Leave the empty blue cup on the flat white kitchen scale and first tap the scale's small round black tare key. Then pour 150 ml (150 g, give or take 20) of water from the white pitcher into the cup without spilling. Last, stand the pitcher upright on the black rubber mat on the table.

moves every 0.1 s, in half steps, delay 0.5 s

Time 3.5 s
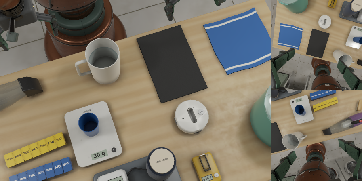C570 R420749380500600500406500467138e350705426 L541738399500600500406500467138e518702480

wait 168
R506506495498500500460 L498508498498504502500
R511514487496498500460 L494520497496508504500e524504516
R524526475494498501460 L487542493493518509500e549510529
R536540462490496501460 L483562490489526511500e577522540
R551554446486494501460 L472586487484536518500e599538548
R559568434484492502460 L464602486480544520500e606548553
R569578425480492500460 L454616487474550525500e602552556
R574586418478492500460 L448624487471552527500e594552557
R578588416478490500460 L439626492467552530500e589556561
R578588416478490500460 L432624499463550530500e587562563
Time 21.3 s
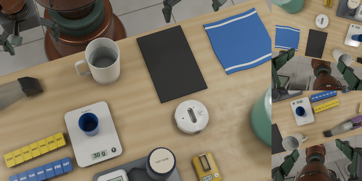C570 R423752377500600498406499466120e352706425 L539743398497600498404496474138e523703483

R579588413478490500460 L424622506459546530500e583566568
R579590413476490500460 L419618510455544529500e578568570
R579590413476490500460 L414612519451540529500e574572573
R577590414476490500460 L410606525447536528500e568574573
R577588414476490498462 L407600532443532528500e562574578
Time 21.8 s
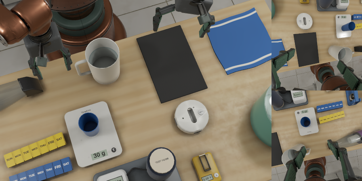C570 R436767362499599485408493462074e364710418 L530765395479597486402480508138e543712494

R579588413476490498500 L403594536438526526500e554572577
R577588414476490498500 L402586544436520523500
R578588416476490500500 L403580550434512519500
R572590420478492500500 L407574554435506515500
R567590427480492500500 L411568553439500512500
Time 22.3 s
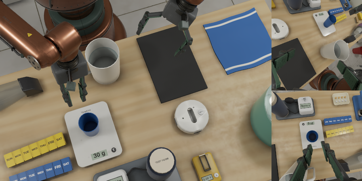C570 R453787343499595470411485456024e383722410 L513791398452581466417471547138e560728509

R552584440484494500500 L422558546449498511500e497494494
R541578453486494499500 L435548537461496508500e495492472
R531572465 L452544525470496505500e511528473
R525576473492498499500 L468546517480496502500e520552476
R520578480 L477544508486496501500e522562478
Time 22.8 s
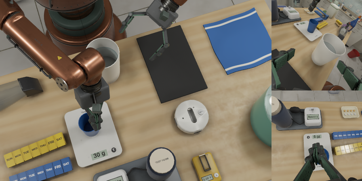C570 R467803328501591458414479454000e396735407 L496806405439557445426483565138e566738520

R512574485 L484536502e516550480
R509562489 L488526499
R503546494 L494514499
R504530496
R502516498
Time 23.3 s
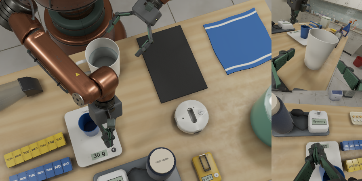C570 R476819319502587451416475453000e407750405 L484817412438537431425498566138e567740517

hold
R500502500
hold
hold
hold
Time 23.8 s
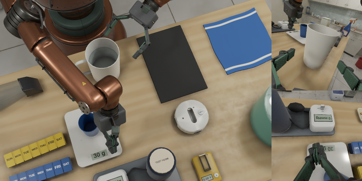C570 R478831316502587450415475453000e410759404 L482822412439534429424500565138e569747514

R500502502
R500506502
R500512502
R502514500
R502516500
R502514500
R500514500
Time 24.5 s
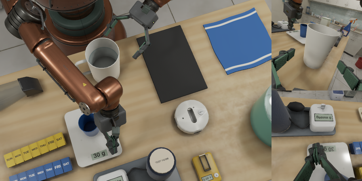C570 R478832316502587450415475453000e411760404 L482822412438534429424500565138e569747514

R500514500
R498514500
R498514502 L498500500
R498516502
R498520500
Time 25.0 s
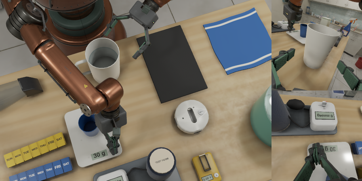C570 R478835316502587450415475453000e411762404 L482822412438534429424500565138e569747514

R500500500 L500500500
hold
hold
L500498500
hold
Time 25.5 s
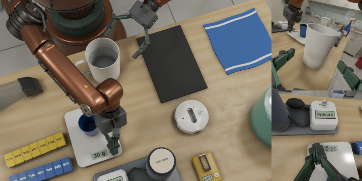C570 R478836316502586449415475453000e411762404 L482822412438534429424500565138e569747514

hold
R498472502
R498448502
R498444502
hold
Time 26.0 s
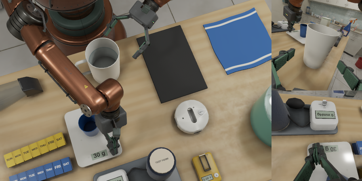C570 R478836316502587450415475453000e411762404 L482822412438534429424500565138e569747514

R498486500
hold
hold
hold
hold
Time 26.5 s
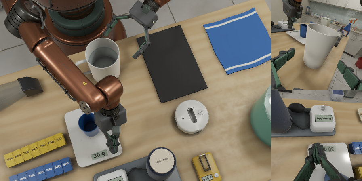C570 R478830316502586450415475453000e411759404 L482822412438534429424500565138e569747514

R500488500 L496502496
R500474502 L493502493
R498446504 L486504485
R497420506 L480506478
R489392511 L473510469
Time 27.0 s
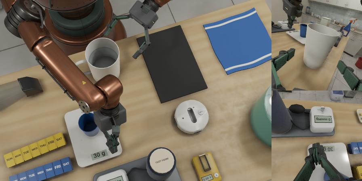C570 R478829316502587450415475453000e411758404 L482822412438534429424500565138e569747514

R484372518 L464514462
R473358527 L461514456
R464352536 L459514454
R452352543 L459514456
R445354550e433390529 L461512458
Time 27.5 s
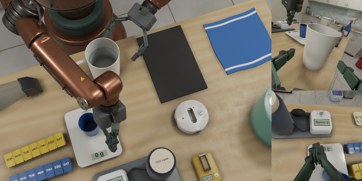C570 R478820317502586450415475453000e410755405 L480823410438534429424500565138e569746511

R439354553e431394535 L466510463
R439356555e434402539 L470508467
R437356555e438414541 L477506474
R439356555e442424540 L482504480
R439358553e448432542 L488502485
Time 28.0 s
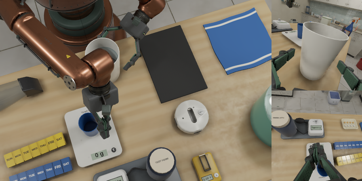C570 R472793323502586449415475453000e402737408 L472826401438534429424500566138e564746495

R441362550e454440541 L491502493
R448376546e464450538 L496500496
R456396539e473460533
R467422530
R476446521
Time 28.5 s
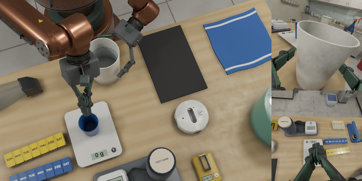C570 R460764333503586449415475453000e388717415 L467827395438534429424500566138e560746485

R485470512 L500500500
hold
R498494502
hold
hold
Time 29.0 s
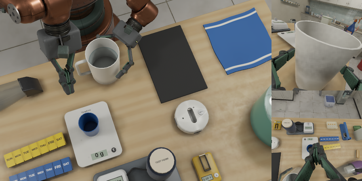C570 R451742341503586450415475453000e381707422 L466827394438534429424500565138e559746483

hold
L500500500500500500460
L500500500500500500460
L500500500500500500460
L498498500500500500460
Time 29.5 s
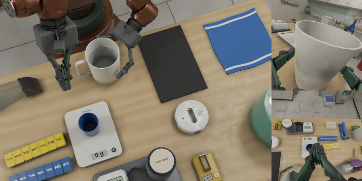C570 R450740342502587450415475453000e380706423 L466828394438534429424500565138e559746483

L498498502500500500462
hold
hold
hold
hold
hold
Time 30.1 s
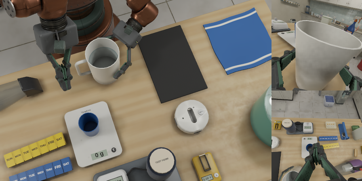C570 R450740342502587450415475453000e380706423 L466828394438534429424500565120e559746483

hold
hold
L500498500
hold
hold
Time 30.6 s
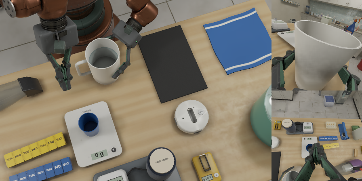C570 R450740342502587450415475453000e380706423 L466828394438534429424500565116e559746483

hold
L500492500
L500486500
L498474498
L495462494500502500500
L491452487500504500500e484458504
L488448479502508502500e480456500
L483448468504514502500e479468492
L477448456506518501500e487488489
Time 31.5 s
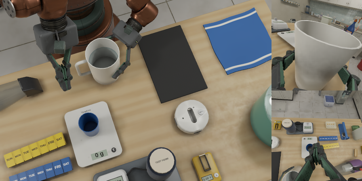C570 R450740342502587450415475453000e380706423 L466828394438534429424500565116e559746483

L468454443508524503500e502528482
L463460433510530503500
L460472426515532505500
L464480421517532504500
L470486425519530506500
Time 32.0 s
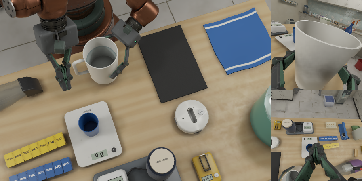C570 R450740342502587450415475453000e380706423 L464820391435535432427498568116e556740484

L473488432521526508500
L478490444525522509500
L481488456527516509500
L485490469529510507500
L490490481529506505500e465526457
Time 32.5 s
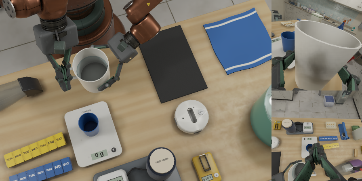C570 R450740342502587450415475453000e380706423 L457814378423540450443490581116e558754477

L495492488531502505500e473526469
L499494492530500503500
L502494496530498503500
L500494498528500503500
L498492500524500503500
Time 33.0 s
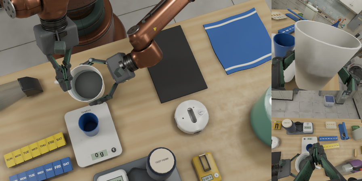C570 R450740342502587450415475453000e380706423 L453813367414542471457472586116e552772464

L498490500522500502500
L500490502518500502500e489510489
L500490502516500500500e489514489
L500492502510500501500e493516493
L502494502508500501500e496506496
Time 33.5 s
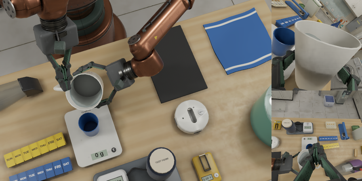C570 R450740342502587450415475453000e380706423 L452813365413546481458454578116e547775458

L500494502e498500498
Le498498498
hold
hold
hold
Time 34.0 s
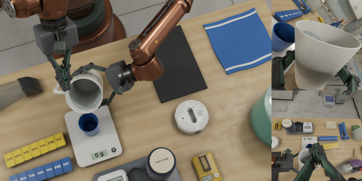C570 R450740342502587450415475453000e380706423 L452813365413547487459444572116e544777456

hold
hold
hold
hold
hold
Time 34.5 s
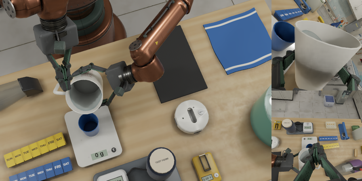C570 R450740342502587450415475453000e380706423 L452813364412546488460442571116e543777455

hold
hold
hold
hold
hold
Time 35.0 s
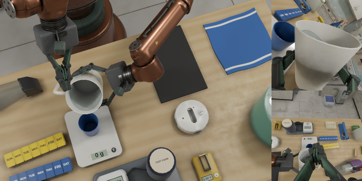C570 R450740342502587450415475453000e380706423 L452813365412546488460442571116e543777455

hold
hold
hold
hold
hold
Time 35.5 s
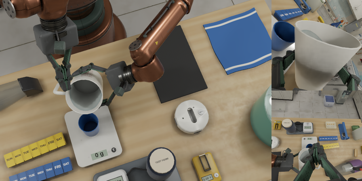C570 R450740342502587450415475453000e380706423 L452813364412546488460442571116e543777455

hold
hold
hold
hold
hold
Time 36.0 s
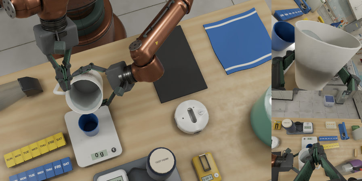C570 R450740342502587450415475453000e380706423 L452813364412546488460442571116e543777455

hold
hold
hold
hold
hold
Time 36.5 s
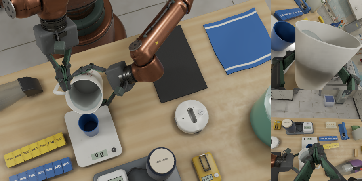C570 R450740342502587450415475453000e380706423 L452813364412546488460442571116e543777455

hold
hold
hold
hold
hold
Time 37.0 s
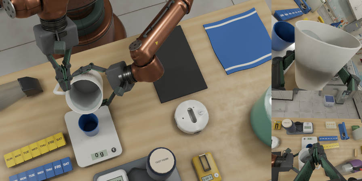C570 R450740342502587450415475453000e380706423 L452813364412546488460442571116e543777455

hold
hold
hold
hold
hold
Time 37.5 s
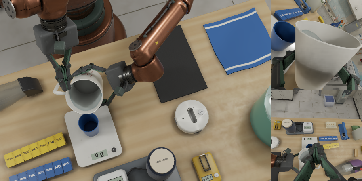C570 R450740342502587450415475453000e380706423 L452813364412546488460442571116e543777455

hold
hold
hold
hold
hold
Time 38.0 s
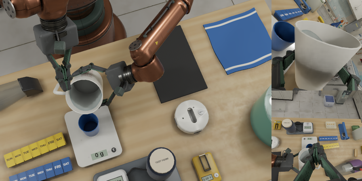C570 R450740342502587450415475453000e380706423 L452813364412546488460442571116e543777455

hold
hold
hold
hold
hold
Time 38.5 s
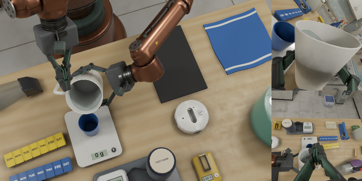C570 R450740342502587450415475453000e380706423 L452813364412546488460442571116e543777455

hold
hold
hold
L500494502502500500500
L500494502504500500500
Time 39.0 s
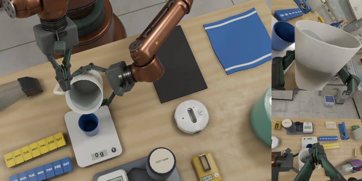C570 R450740342502587450415475453000e380706423 L452813364412546488460442571116e543777455

L500494500508500501500
L500494500514500501500
L502494498520500502500
L502494496528500503500e471514477
L502492498537500504500
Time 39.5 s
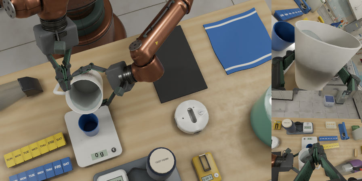C570 R450740342502587450415475453000e380706423 L452813364412546488460442571116e543777455

L498490502543500504500e461520470
L500488504534500502500e469516477
L499488506522500502500e483516488
Le493510495
L500492504504498502500
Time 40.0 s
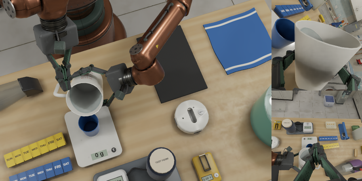C570 R450740342502587450415475453000e380706423 L452813364412547494460433563116e539779451

L500494502504500500500
hold
L500492502504500500500
hold
L500492502
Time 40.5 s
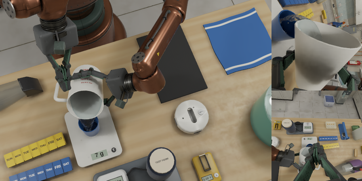C570 R450740342502587450415475453000e380706423 L452812364411546503461422549116e535781449

L500492502502500502500
L500492502504500502500
hold
L500492502504500500500
hold
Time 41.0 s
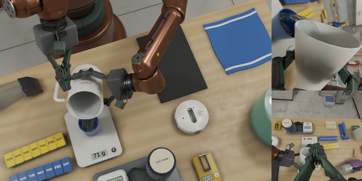C570 R450740342502587450415475453000e380706423 L452812364411546503461421547116e534781448

L500492502504500500500
hold
L500494502504500500500
L500494502500500500500
L500500502486500499500
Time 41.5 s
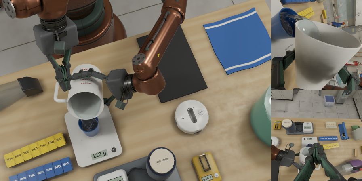C570 R450740342502587450415475453000e380706423 L452812364411545504462420546116e534781448

L500508500470500497500
L502508502457500496500
L503502506453500495500e546506535
L501494508459500496500
L501492510468500497500
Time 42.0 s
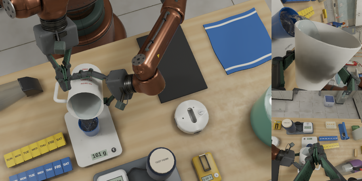C570 R450740342502587450415475453000e380706423 L452811364411545505462419544116e533781447

hold
hold
hold
hold
hold
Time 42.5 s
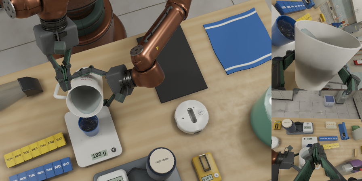C570 R450740342502587450415475453000e380706423 L452813364412547492460435565116e542783454

hold
hold
hold
hold
hold
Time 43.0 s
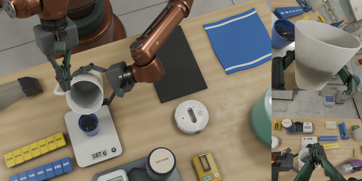C570 R450740342502587450415475453000e380706423 L452813365412546489460439568116e543784455

hold
hold
hold
hold
hold
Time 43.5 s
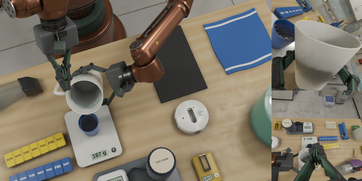C570 R450740342502587450415475453000e380706423 L452813365412546489460439568116e543784455

hold
hold
hold
hold
hold
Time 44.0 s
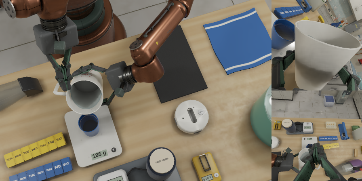C570 R450740342502587450415475453000e380706423 L452813365412546489460439568116e543784455

hold
hold
hold
hold
hold
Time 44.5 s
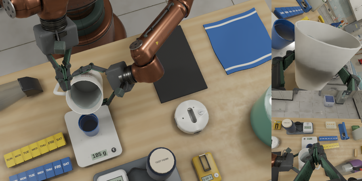C570 R450740342502587450415475453000e380706423 L452813365412546489460439568116e543784455

hold
hold
hold
hold
hold
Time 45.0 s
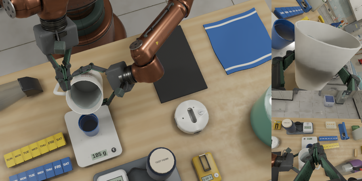C570 R450740342502587450415475453000e380706423 L452813365412546489460439568116e543784455

hold
hold
hold
hold
hold
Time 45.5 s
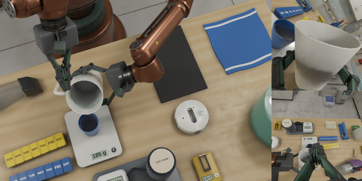C570 R450740342502587450415475453000e380706423 L452813365412546489460439568116e543784455

hold
hold
hold
hold
hold
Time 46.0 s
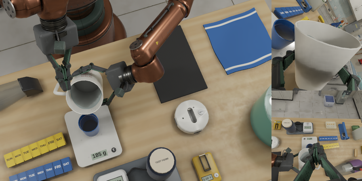C570 R450740342502587450415475453000e380706423 L452813365412546489460439568116e543784455

hold
hold
hold
hold
hold
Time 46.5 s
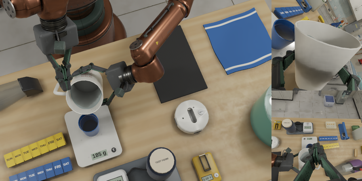C570 R450740342502587450415475453000e380706423 L452813365412546489460439568116e543784455

hold
hold
hold
hold
hold
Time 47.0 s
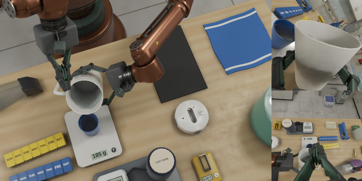C570 R450740342502587450415475453000e380706423 L452813365412546489460439568116e543784455

hold
hold
hold
hold
hold
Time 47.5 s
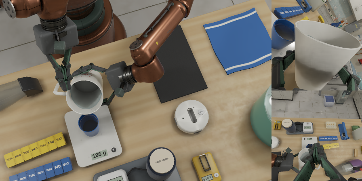C570 R450740342502587450415475453000e380706423 L452813365412546489460439568116e543784455

hold
hold
hold
hold
hold
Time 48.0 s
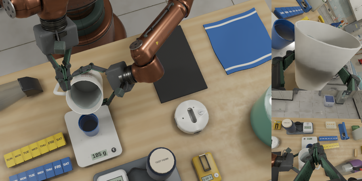C570 R450740342502587450415475453000e380706423 L452813365412546489460439568116e543784455

hold
hold
hold
hold
hold
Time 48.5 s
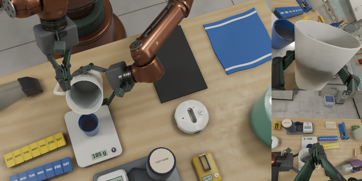C570 R450740342502587450415475453000e380706423 L452813365412546489460439568116e543784455

hold
hold
hold
hold
hold
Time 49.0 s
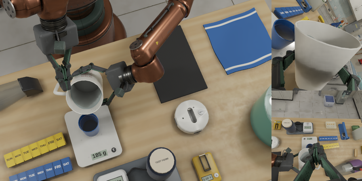C570 R450740342502587450415475453000e380706423 L452813365412546489460439568116e543784455

hold
hold
hold
hold
hold
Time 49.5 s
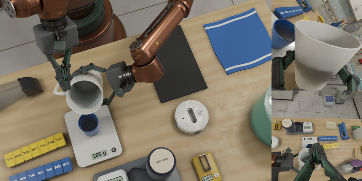C570 R450740342502587450415475453000e380706423 L452813365412546489460439568116e543784455

hold
hold
hold
R496504500504504498540 L500494502498500498500
R490510501508508495540 L500496502494500499500
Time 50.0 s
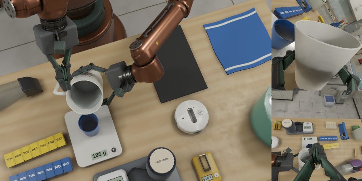C570 R450740342502587450415475453000e380706423 L452813365412546489460439568116e543784455

R482522498513518491540 L500496502490500499500
R474532497521528486540 L500496504484500498500
R463544494528538479540 L500496504480500498500
R457556490536548474540 L503496506474500497500e522506520
R451564491539554472540 L507498507470500497500
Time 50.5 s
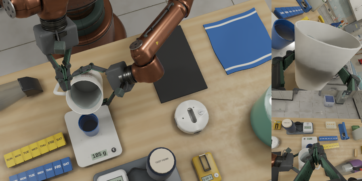C570 R450740342502587451415476453003e380706423 L452813365412547489459440569116e543784455

R451570489543558469540 L509496511466500498500e531510531
R453570491543560469540 L514494515461500496500e536508538
R457570490545560467540 L518492518461502496500e536510540
R459570492545560467537 L526496521463502496500e537510544
R463570490545560467500 L537498524467502495500e537512546
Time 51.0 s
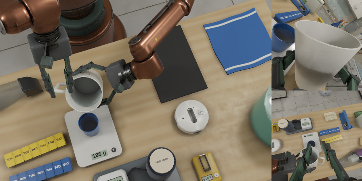C570 R445747341503593463406490468042e378710419 L452813365413546484458448575116e546785458

R469570491545560469500 L549502527471502493500e540508552
R475570493545562469500 L557504530475504491500e538510552
R481570494545562467500 L568508533479506488500e536508553
R485570493545562467500 L576512534481506488500e534508553
R489570493543560467500 L582514536485508488500e534502555
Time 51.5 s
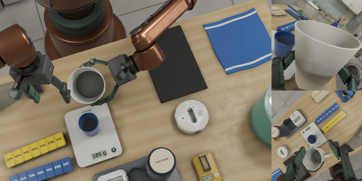C570 R436761338514598488402515509087e372721410 L454813368414543473458470586116e553787465

R493568493543560467500 L586516537486508485500e532498555
R497568494543560467500 L584514534489506487500e527496549
R501568494545560467500 L578514530491506487500e523496544
R503570494545560467500 L565510527493504489500e520494540
R508570495543558467500 L555508522493504491500e515496533
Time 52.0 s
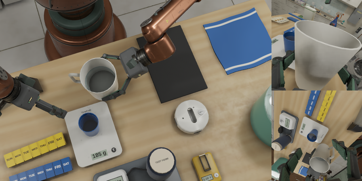C570 R431777336537592509423525559106e358735402 L468816373416543467459490591116e562789478

R512574495537552472500 L542506518495504492500
R516576498532544475500 L528502513495502494500
R520582500522532482500e460544500 L517498508
R522588502517524486500e476540497
R524590503e493540493
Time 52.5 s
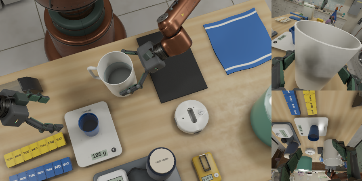C570 R431789335559579515455517588106e347744400 L482819379418547467462500593116e566789486

R524590503
R523580506
R521568506
R515550505
R510534503
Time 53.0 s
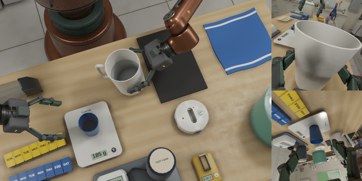C570 R434805334574566511484502599106e336754400 L488821381420549466463504593116e568789489

hold
R502508502
hold
hold
hold
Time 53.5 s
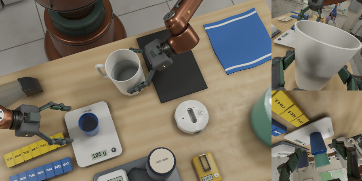C570 R439821334576565510487500599106e338762398 L488821381420549466463504593116e568789489

hold
hold
hold
R498496504
hold
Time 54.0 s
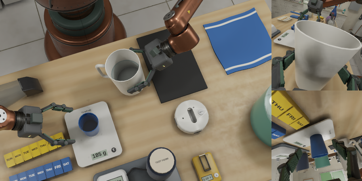C570 R439823334576565510487500599106e338763397 L488821381420549466463504593116e568789489

hold
hold
hold
hold
R504500502
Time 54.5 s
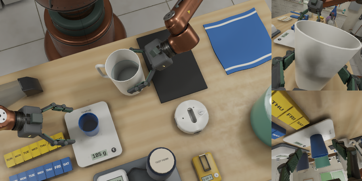C570 R439823334576565510487500599106e338763398 L488821381420549466463504593116e568789489

R508504503
R519508504
R527514505
R539520506
R547524507
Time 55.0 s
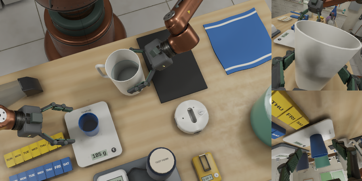C570 R439823335576565510487500599106e338763398 L488821381420549466463504593116e568789489

R551526509
R551524509e533512491
R547522507e535508490
R543518508
R535516504
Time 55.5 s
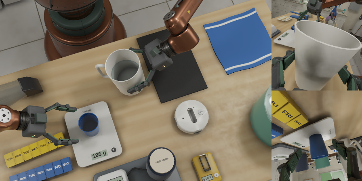C570 R443825335576565510487500599106e340764397 L488821381420549466463504593116e568789489

R527512505
R517508504
R510502503
R504500502
hold
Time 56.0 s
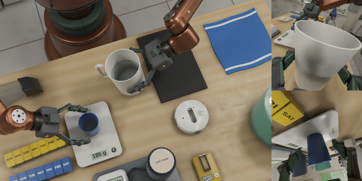C570 R453830336576565510487500599106e347766394 L488820381420549466463504593116e567789489

hold
hold
hold
hold
hold
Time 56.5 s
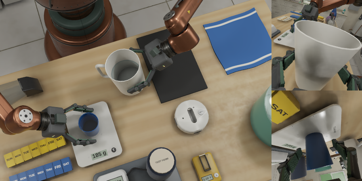C570 R457832337576565510487500599106e349768394 L488821381420549466463504593116e567789489

hold
hold
hold
hold
hold
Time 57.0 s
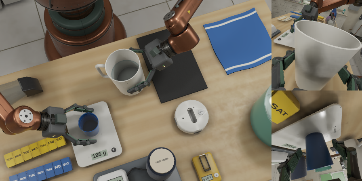C570 R457832337576565510487500599106e350768394 L488821381420549466463504593116e567789489

hold
hold
hold
hold
hold
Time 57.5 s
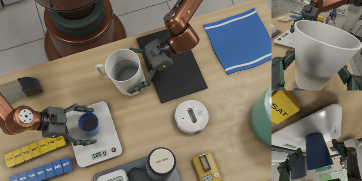C570 R457832337576565510487500599106e349768394 L488821381420549466463504593116e567789489

hold
hold
hold
hold
hold
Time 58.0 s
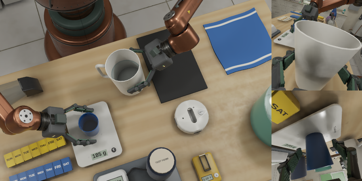C570 R457832337576565510487500599106e349768394 L488821381420549466463504593116e567789489

R500498502500500500460
R500498502500500500460
R500498502500500500460
R498498502500500500460
hold
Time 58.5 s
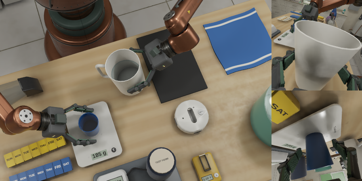C570 R457832337576565510487500599106e349768394 L488821381420549466463504593116e567789489

hold
hold
hold
hold
hold
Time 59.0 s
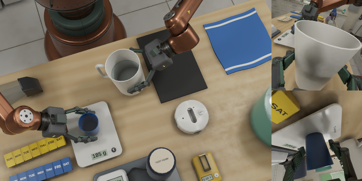C570 R457832337576565510487500599081e350768394 L488821381420549466463504593116e567789489

R500498500500500500490
hold
hold
hold
hold
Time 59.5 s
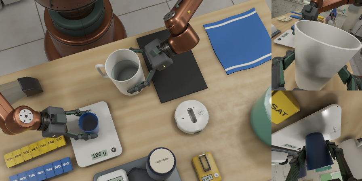C570 R457832337576565510487500599065e349768394 L488821381420549466463504593116e567789489

hold
hold
R500494502
R500490502
R500480502
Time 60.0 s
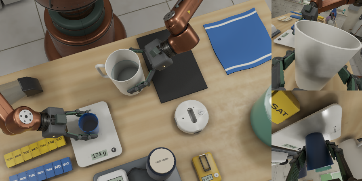C570 R457832337576565510487499599065e350768394 L488821381420549466463504593116e567789489

R498468502
R498452504
R499438506
R501422508
R503410512
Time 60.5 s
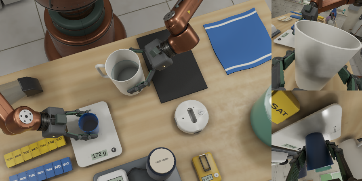C570 R457832337576565510487499599065e350768394 L488821381420549466463504593116e567789489

R505398514e497442512
R506390516e499434514
R506384517
R508382523
R511390531
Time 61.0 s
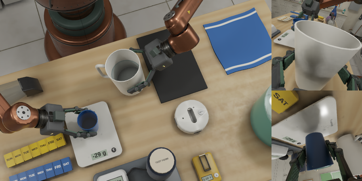C570 R457823337576565510487500599065e349763395 L488821381420549466463504593116e567789489

R516400543
R522416554
R527428566
R534444579e486452524
R537456589e486454524
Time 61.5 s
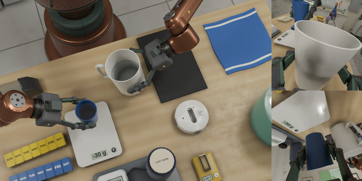C570 R458803340576565510487500599065e348751397 L488821381420549466463504593116e567789489

R540470596e490454523
R541480600500500502500e496458521
R538486595499500506500
R535490585499500508500
R528492572497498514500
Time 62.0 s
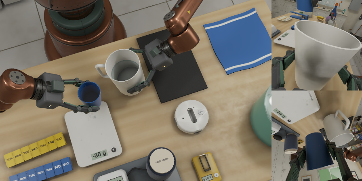C570 R463786350576565510487500599065e346741401 L488821381420549466463504593116e567789489

R522496560498498518500
R517498547496498523500
R512500537497500524500
R507500527497500526500
R504500520497500528500
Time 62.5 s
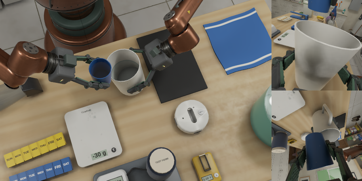C570 R472782370574567509488500599065e347731406 L488821381420549466463504593116e567789489

R502500516497500528500
R501500514497500526500e553460525
R501500512496500521500
R501498510496500517500
R499498508497500512500
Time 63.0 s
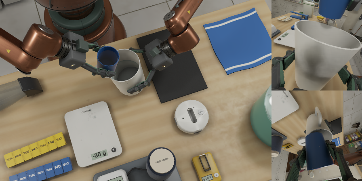C570 R475783377564577508487500599065e353723409 L488821381420549466463504593116e567789489

R499498506497500510500
hold
hold
hold
hold
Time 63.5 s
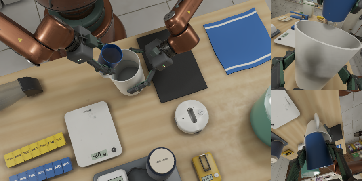C570 R476783380550586507487500599065e364716413 L488821381420549466463504593116e567789489

hold
hold
hold
hold
hold
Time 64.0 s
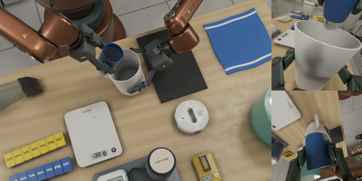C570 R476783380546589506487500599065e366715414 L488821381420549466463504593116e567789489

hold
hold
hold
hold
hold
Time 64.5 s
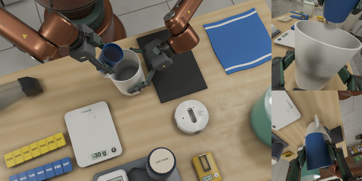C570 R476783380546589506487500599065e366715414 L488821381420549466463504593116e567789489

hold
hold
hold
hold
hold
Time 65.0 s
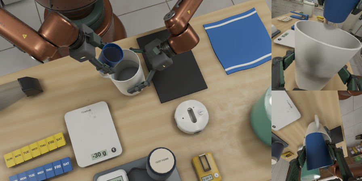C570 R476783380546589506487500599065e366715414 L488821381420549466463504593116e567789489

hold
hold
hold
hold
hold
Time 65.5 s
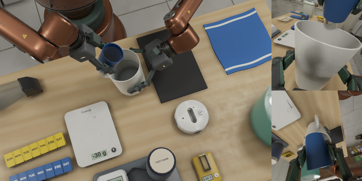C570 R476783380546589506487500599065e366715414 L488821381420549466463504593116e567789489

hold
hold
hold
hold
hold
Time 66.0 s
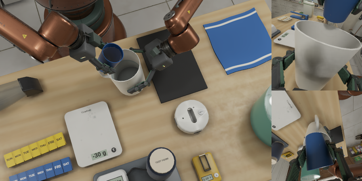C570 R476783380546589506487500599065e366715414 L488821381420549466463504593116e567789489

hold
hold
hold
hold
hold
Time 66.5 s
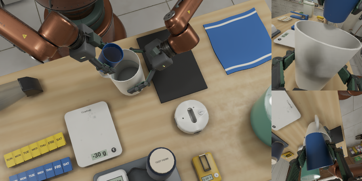C570 R476783380546589506487500599065e366715414 L488821381420549466463504593116e567789489

hold
hold
hold
hold
hold
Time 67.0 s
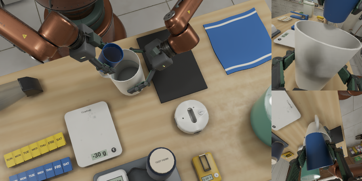C570 R476783380546589506487500599065e366715414 L488821381420549466463504593116e567789489

hold
R500498502500500504500
R500498502499500512500
R500496504496502523500
R500496504495502531500
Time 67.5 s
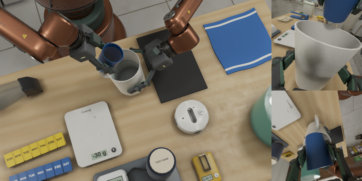C570 R476783380546589506487500599065e366715414 L488821381420549466463504593116e567789489

R498498504494500539500
R496500502493500545500e598496518
R496502502493500549500
R498502502491500549500e610520511
R498504502492500543500
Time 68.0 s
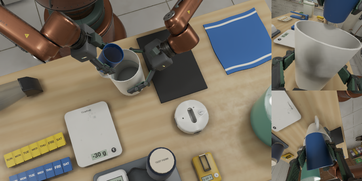C570 R476783380542591506487499599065e370714415 L488821381420549466463504593116e567789489

R498504502494500535500
R498504500497500526500
R498500502498500520500 L498494502
R498500502498500516500
Re520514498
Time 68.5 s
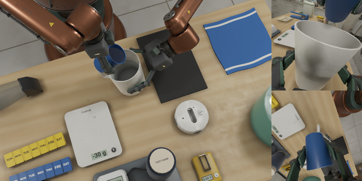C570 R475784380514599502487500599065e388713419 L488821381420549466463504593116e567789489

R498496502499500492500
R500492502503500472500
R500488502506500457500
R498488502507500449500
R498490502509500449500
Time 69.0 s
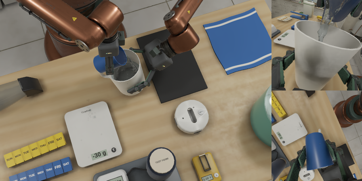C570 R476785380494600500487499599065e401717421 L488821381420549466463504593116e567789489

R500492502509500449500
R498492502507500453500
R498492502506500457500
R498494502504500465500
R498496502505500473500
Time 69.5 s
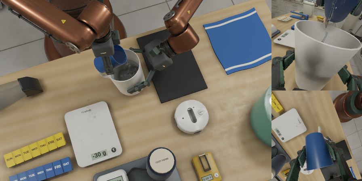C570 R476784380510600501487500599065e390716417 L488821381420549466463504593116e567789489

R498496502502500484500
hold
R500496504500500496500
hold
R498498502
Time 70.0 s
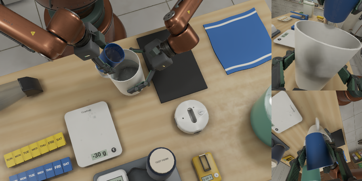C570 R476783380540592505487500599065e369719411 L488821381420549466463504593116e567789489

hold
hold
R498496502500500498500
R498496500502500496500
R496496496501500492500
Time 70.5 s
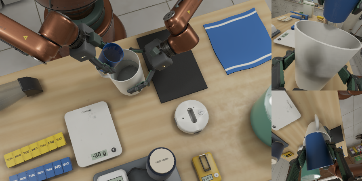C570 R476783380546588506487500599065e364721409 L488821381420549466463504593116e567789489

R493496493503500486500
R493496491502500480500
R493494489503500476500
R492494483503500472500
R490494477505500467500
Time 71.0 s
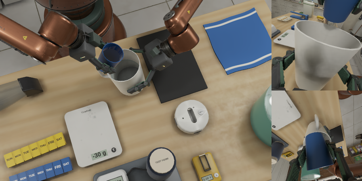C570 R476783380547588506487500599065e363721409 L488821381420549466463504593116e567789489

R485496469505500467500
R480496458505500467500
R472498445503500474500
R469500433502500478500
R463504419502500484500
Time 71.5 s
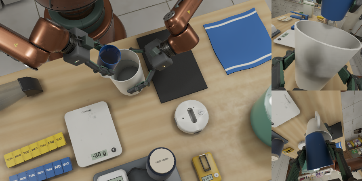C570 R475783378558581507487500599065e355726407 L488821381420549466463504593116e567789489

R458508408e492542485
R456518402
R458528404500500498500
R461544414
R466558423
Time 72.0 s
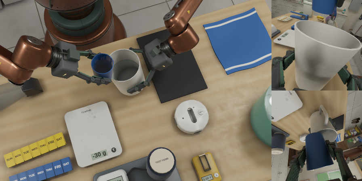C570 R471782369573568509487500599065e345738403 L488821381420549466463504593116e567789489

R471574437
R477590448
R482604462e506556483
R485614471e501560488
R488616481e501560488
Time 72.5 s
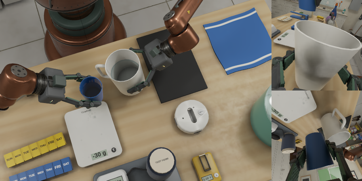C570 R463787350576565511487499599065e345747399 L488821381420549466463504593116e568789489

R490612485e501560490
R493602489e503556492
R495590490e505550493
R495572494e504540496
R496558498
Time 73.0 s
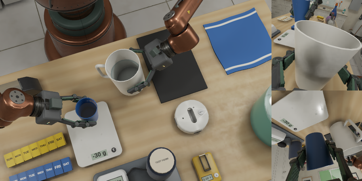C570 R459805340576564510487500599065e347758396 L488821381420549466463504593116e567789489

R498542500
R498528502
R498516502
R498508502
hold
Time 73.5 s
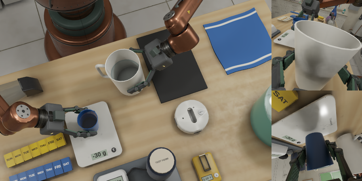C570 R457825337576564510487500599065e348770394 L488821381420549466463504593116e567789489

hold
hold
R500500502500500500540
hold
hold
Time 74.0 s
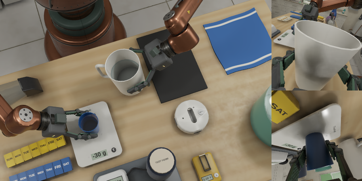C570 R457832337576565510487500599065e348773394 L488821381420549466463504593116e567789489

hold
R498498500
hold
hold
hold
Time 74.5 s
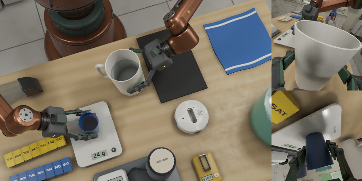C570 R457832337576565510487500599075e348773394 L488821381420549466463504593116e567789489

hold
hold
R496496502
R490492501
R480484500
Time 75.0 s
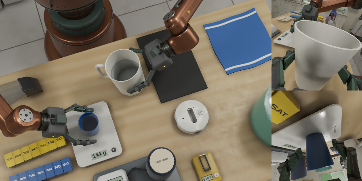C570 R457832337576565510487500599105e348773394 L488821381420549466463504593116e567789489

R466476498
R449464495
R435454493
R423442492
R421430492
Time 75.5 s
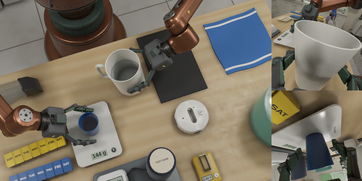C570 R457832337576565510487500599105e348773394 L488821381420549466463504593116e567789489

R421416492e454452523
R427402494
R433396493
R445398496
R455414497
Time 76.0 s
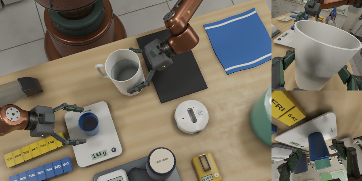C570 R447825335576564510487500599105e341770396 L488821381420549466463504593116e567789489

R468434497
R480456500
R488474499
hold
hold
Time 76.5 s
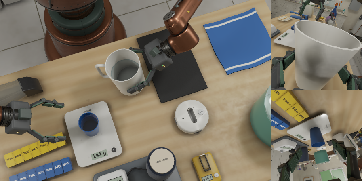C570 R433807334576564510487500599105e333761400 L488821381420549466463504593116e567789489

R500498502
hold
hold
hold
hold
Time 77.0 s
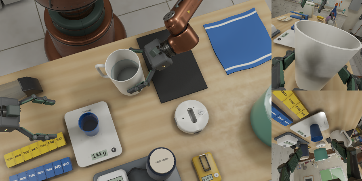C570 R428798333576565510487500599105e331757401 L488821381420549466463504593116e567789489

hold
hold
hold
hold
hold
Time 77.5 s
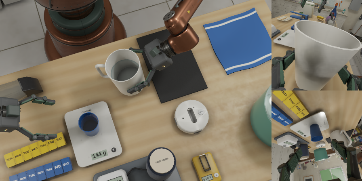C570 R429798333576565510487500599105e332757401 L488821381420549466463504593116e567789489

hold
hold
hold
hold
hold
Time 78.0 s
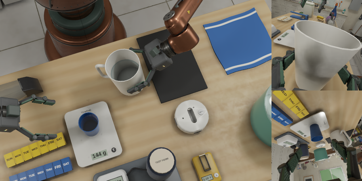C570 R429798333576565510487500599105e332757401 L488821381420549466463504593116e567789489

hold
hold
hold
hold
hold
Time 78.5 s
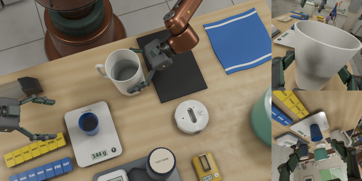C570 R429798333576565510487500599105e332757401 L488821381420549466463504593116e567789489

hold
hold
hold
hold
hold
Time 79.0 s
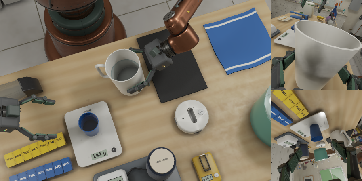C570 R429798333576565510487500599105e332757401 L488821381420549466463504593116e567789489

hold
hold
hold
hold
hold
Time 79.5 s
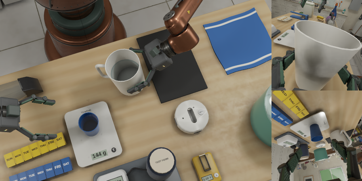C570 R429798333576565510487500599105e332757401 L488821381420549466463504593116e567789489

hold
hold
hold
hold
hold
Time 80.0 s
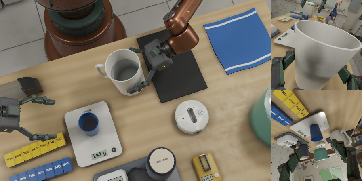C570 R429798333576565510487500599105e332757401 L488821381420549466463504593116e567789489

hold
hold
hold
hold
L507494505
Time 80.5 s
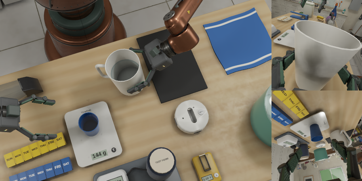C570 R429798333576565510487500599105e332757401 L488821381420549466463504593116e567789489

L515492510498502502500
L530490519
L545488527499504506500
L562486538501506508500
L579484548499508510500e517504547
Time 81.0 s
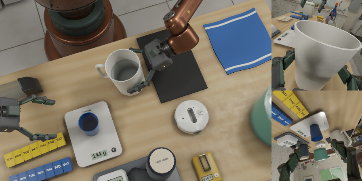C570 R429798333576565510487500599105e332757401 L488821381420549466463504593116e567789489

L592482557499510512500e518502552
L603482564499510512500e518500556
L607482565499510512500e516500553
L607488565499510512500e513500547
L599496560499508512500e508508541
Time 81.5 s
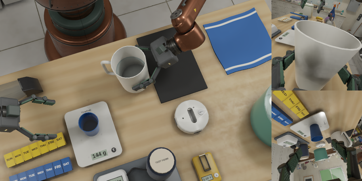C570 R429798333576564510487500599105e332757401 L494820385418547467465503594116e569790493

L588506555499508510500e505510532
L573516547499506508500e502522522
L558524538501506506500e498534516
L541530526500504504500e497534510
L526532519e496528504
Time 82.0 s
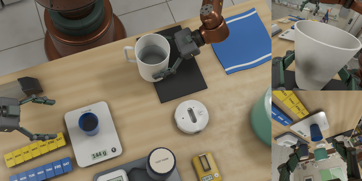C570 R429798333576565510487500599105e332757401 L513818396413540472470501596116e572790504

L515528512e498516502
L507520507e498510502
L502512504e500504498
L500506502
L500502502500500500500
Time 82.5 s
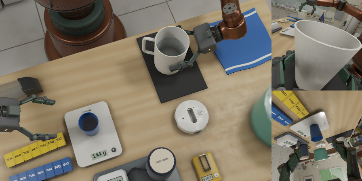C570 R429798333576565510487500599105e332757401 L528821405409535476474500597116e573795509

hold
hold
L500496502
hold
hold
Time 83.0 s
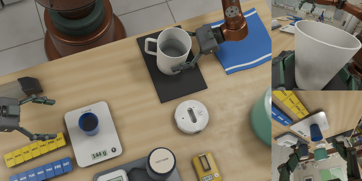C570 R428798333576565510487500599105e332757401 L530826406409535476475500597116e572797509

hold
L500500502500500500521
L500502502
L500504502
hold
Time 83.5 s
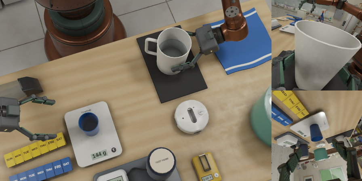C570 R428798333576565510487500599105e332757401 L530826406409534476475500597116e572797509

hold
hold
hold
hold
L500498500
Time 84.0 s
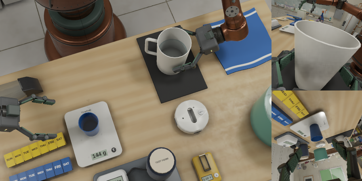C570 R429798333576565510487500599105e332757401 L530826406409534476475500597130e572797509

hold
L502496502
L508494503
L519490506
L535486510
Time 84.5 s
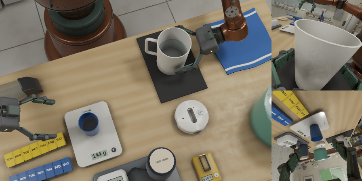C570 R429798333576565510487500599105e332757401 L530826406409534476475500597138e572798509

L552480515
L568474519
L579464522
L581448522e503470494
L575432520e503462492
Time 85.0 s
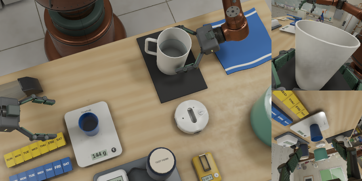C570 R428798333576565510487500599105e332757401 L532825406409534476475500597138e573797509

L566412519e503454490
L556398516e501452490
L546396513e501454486
L533406511e500460484
L523428508e499470488
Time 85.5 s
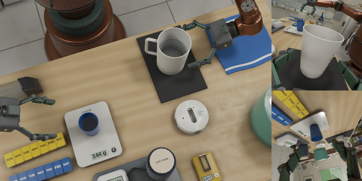C570 R429798333576565510487500599105e332757401 L544820410409534476475500597138e573795509

L515448505e499478490
hold
hold
hold
hold
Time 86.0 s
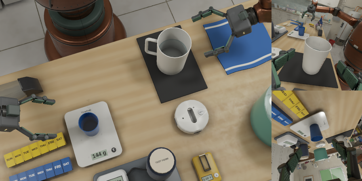C570 R428798333576565510487500599105e332757401 L555802413409534476474500597138e573786507

L500498502
hold
hold
hold
hold
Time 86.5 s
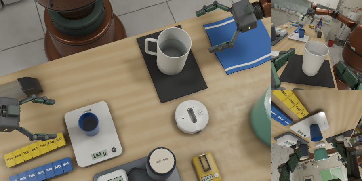C570 R429798333576565510487500599105e332757401 L557795413409535476475500597138e573783506

hold
hold
hold
hold
hold
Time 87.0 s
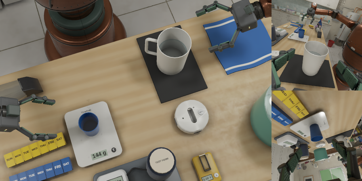C570 R429798333576565510487500599105e332757401 L557795413409534476475500597138e573783506

hold
hold
hold
hold
hold
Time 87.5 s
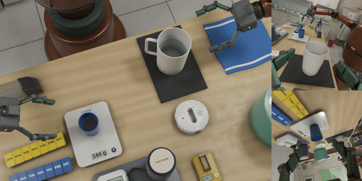C570 R428798333576565510487500599105e332757401 L557795413409534476475500597138e573783506

hold
hold
hold
hold
hold
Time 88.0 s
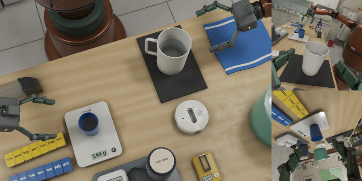C570 R428798333576565510487500599105e332757401 L557795413409534476475500597138e573783506

hold
hold
hold
hold
hold
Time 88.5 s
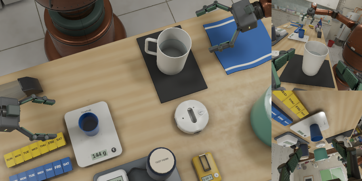C570 R428798333576565510487500599105e332757401 L557795413409534476475500597138e573783506

hold
hold
hold
hold
hold
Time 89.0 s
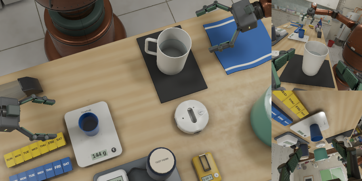C570 R428798333576565510487500599105e332757401 L557795413409534476475500597138e573783506

hold
hold
hold
hold
hold
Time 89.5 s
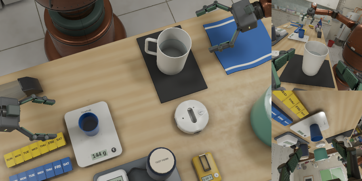C570 R428798333576565510487500599105e332757401 L557795413409534476475500597138e573783506

hold
hold
hold
hold
hold
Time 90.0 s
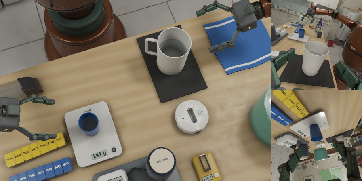C570 R428798333576565510487500599105e332757401 L557795413409534476475500597138e573783506

hold
hold
hold
hold
hold
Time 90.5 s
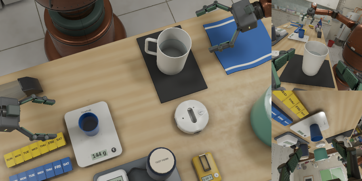C570 R428798333576565510487500599105e332757401 L557795413409534476475500597138e573783506

hold
hold
hold
hold
hold
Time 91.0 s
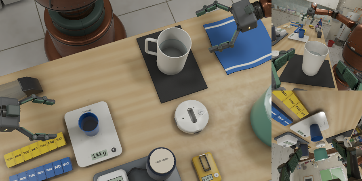C570 R428798333576565510487500599105e332757401 L557795413409534476475500597138e573783506

hold
hold
hold
hold
hold
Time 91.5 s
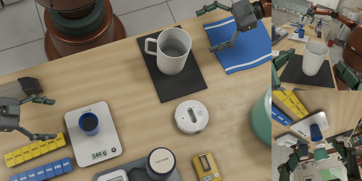C570 R428798333576565510487500599105e332757401 L557795413409534476475500597138e573783506

hold
hold
hold
hold
hold
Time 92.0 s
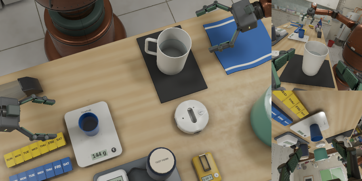C570 R428798333576565510487500599105e332757401 L557795413409534476475500597138e573783506

done
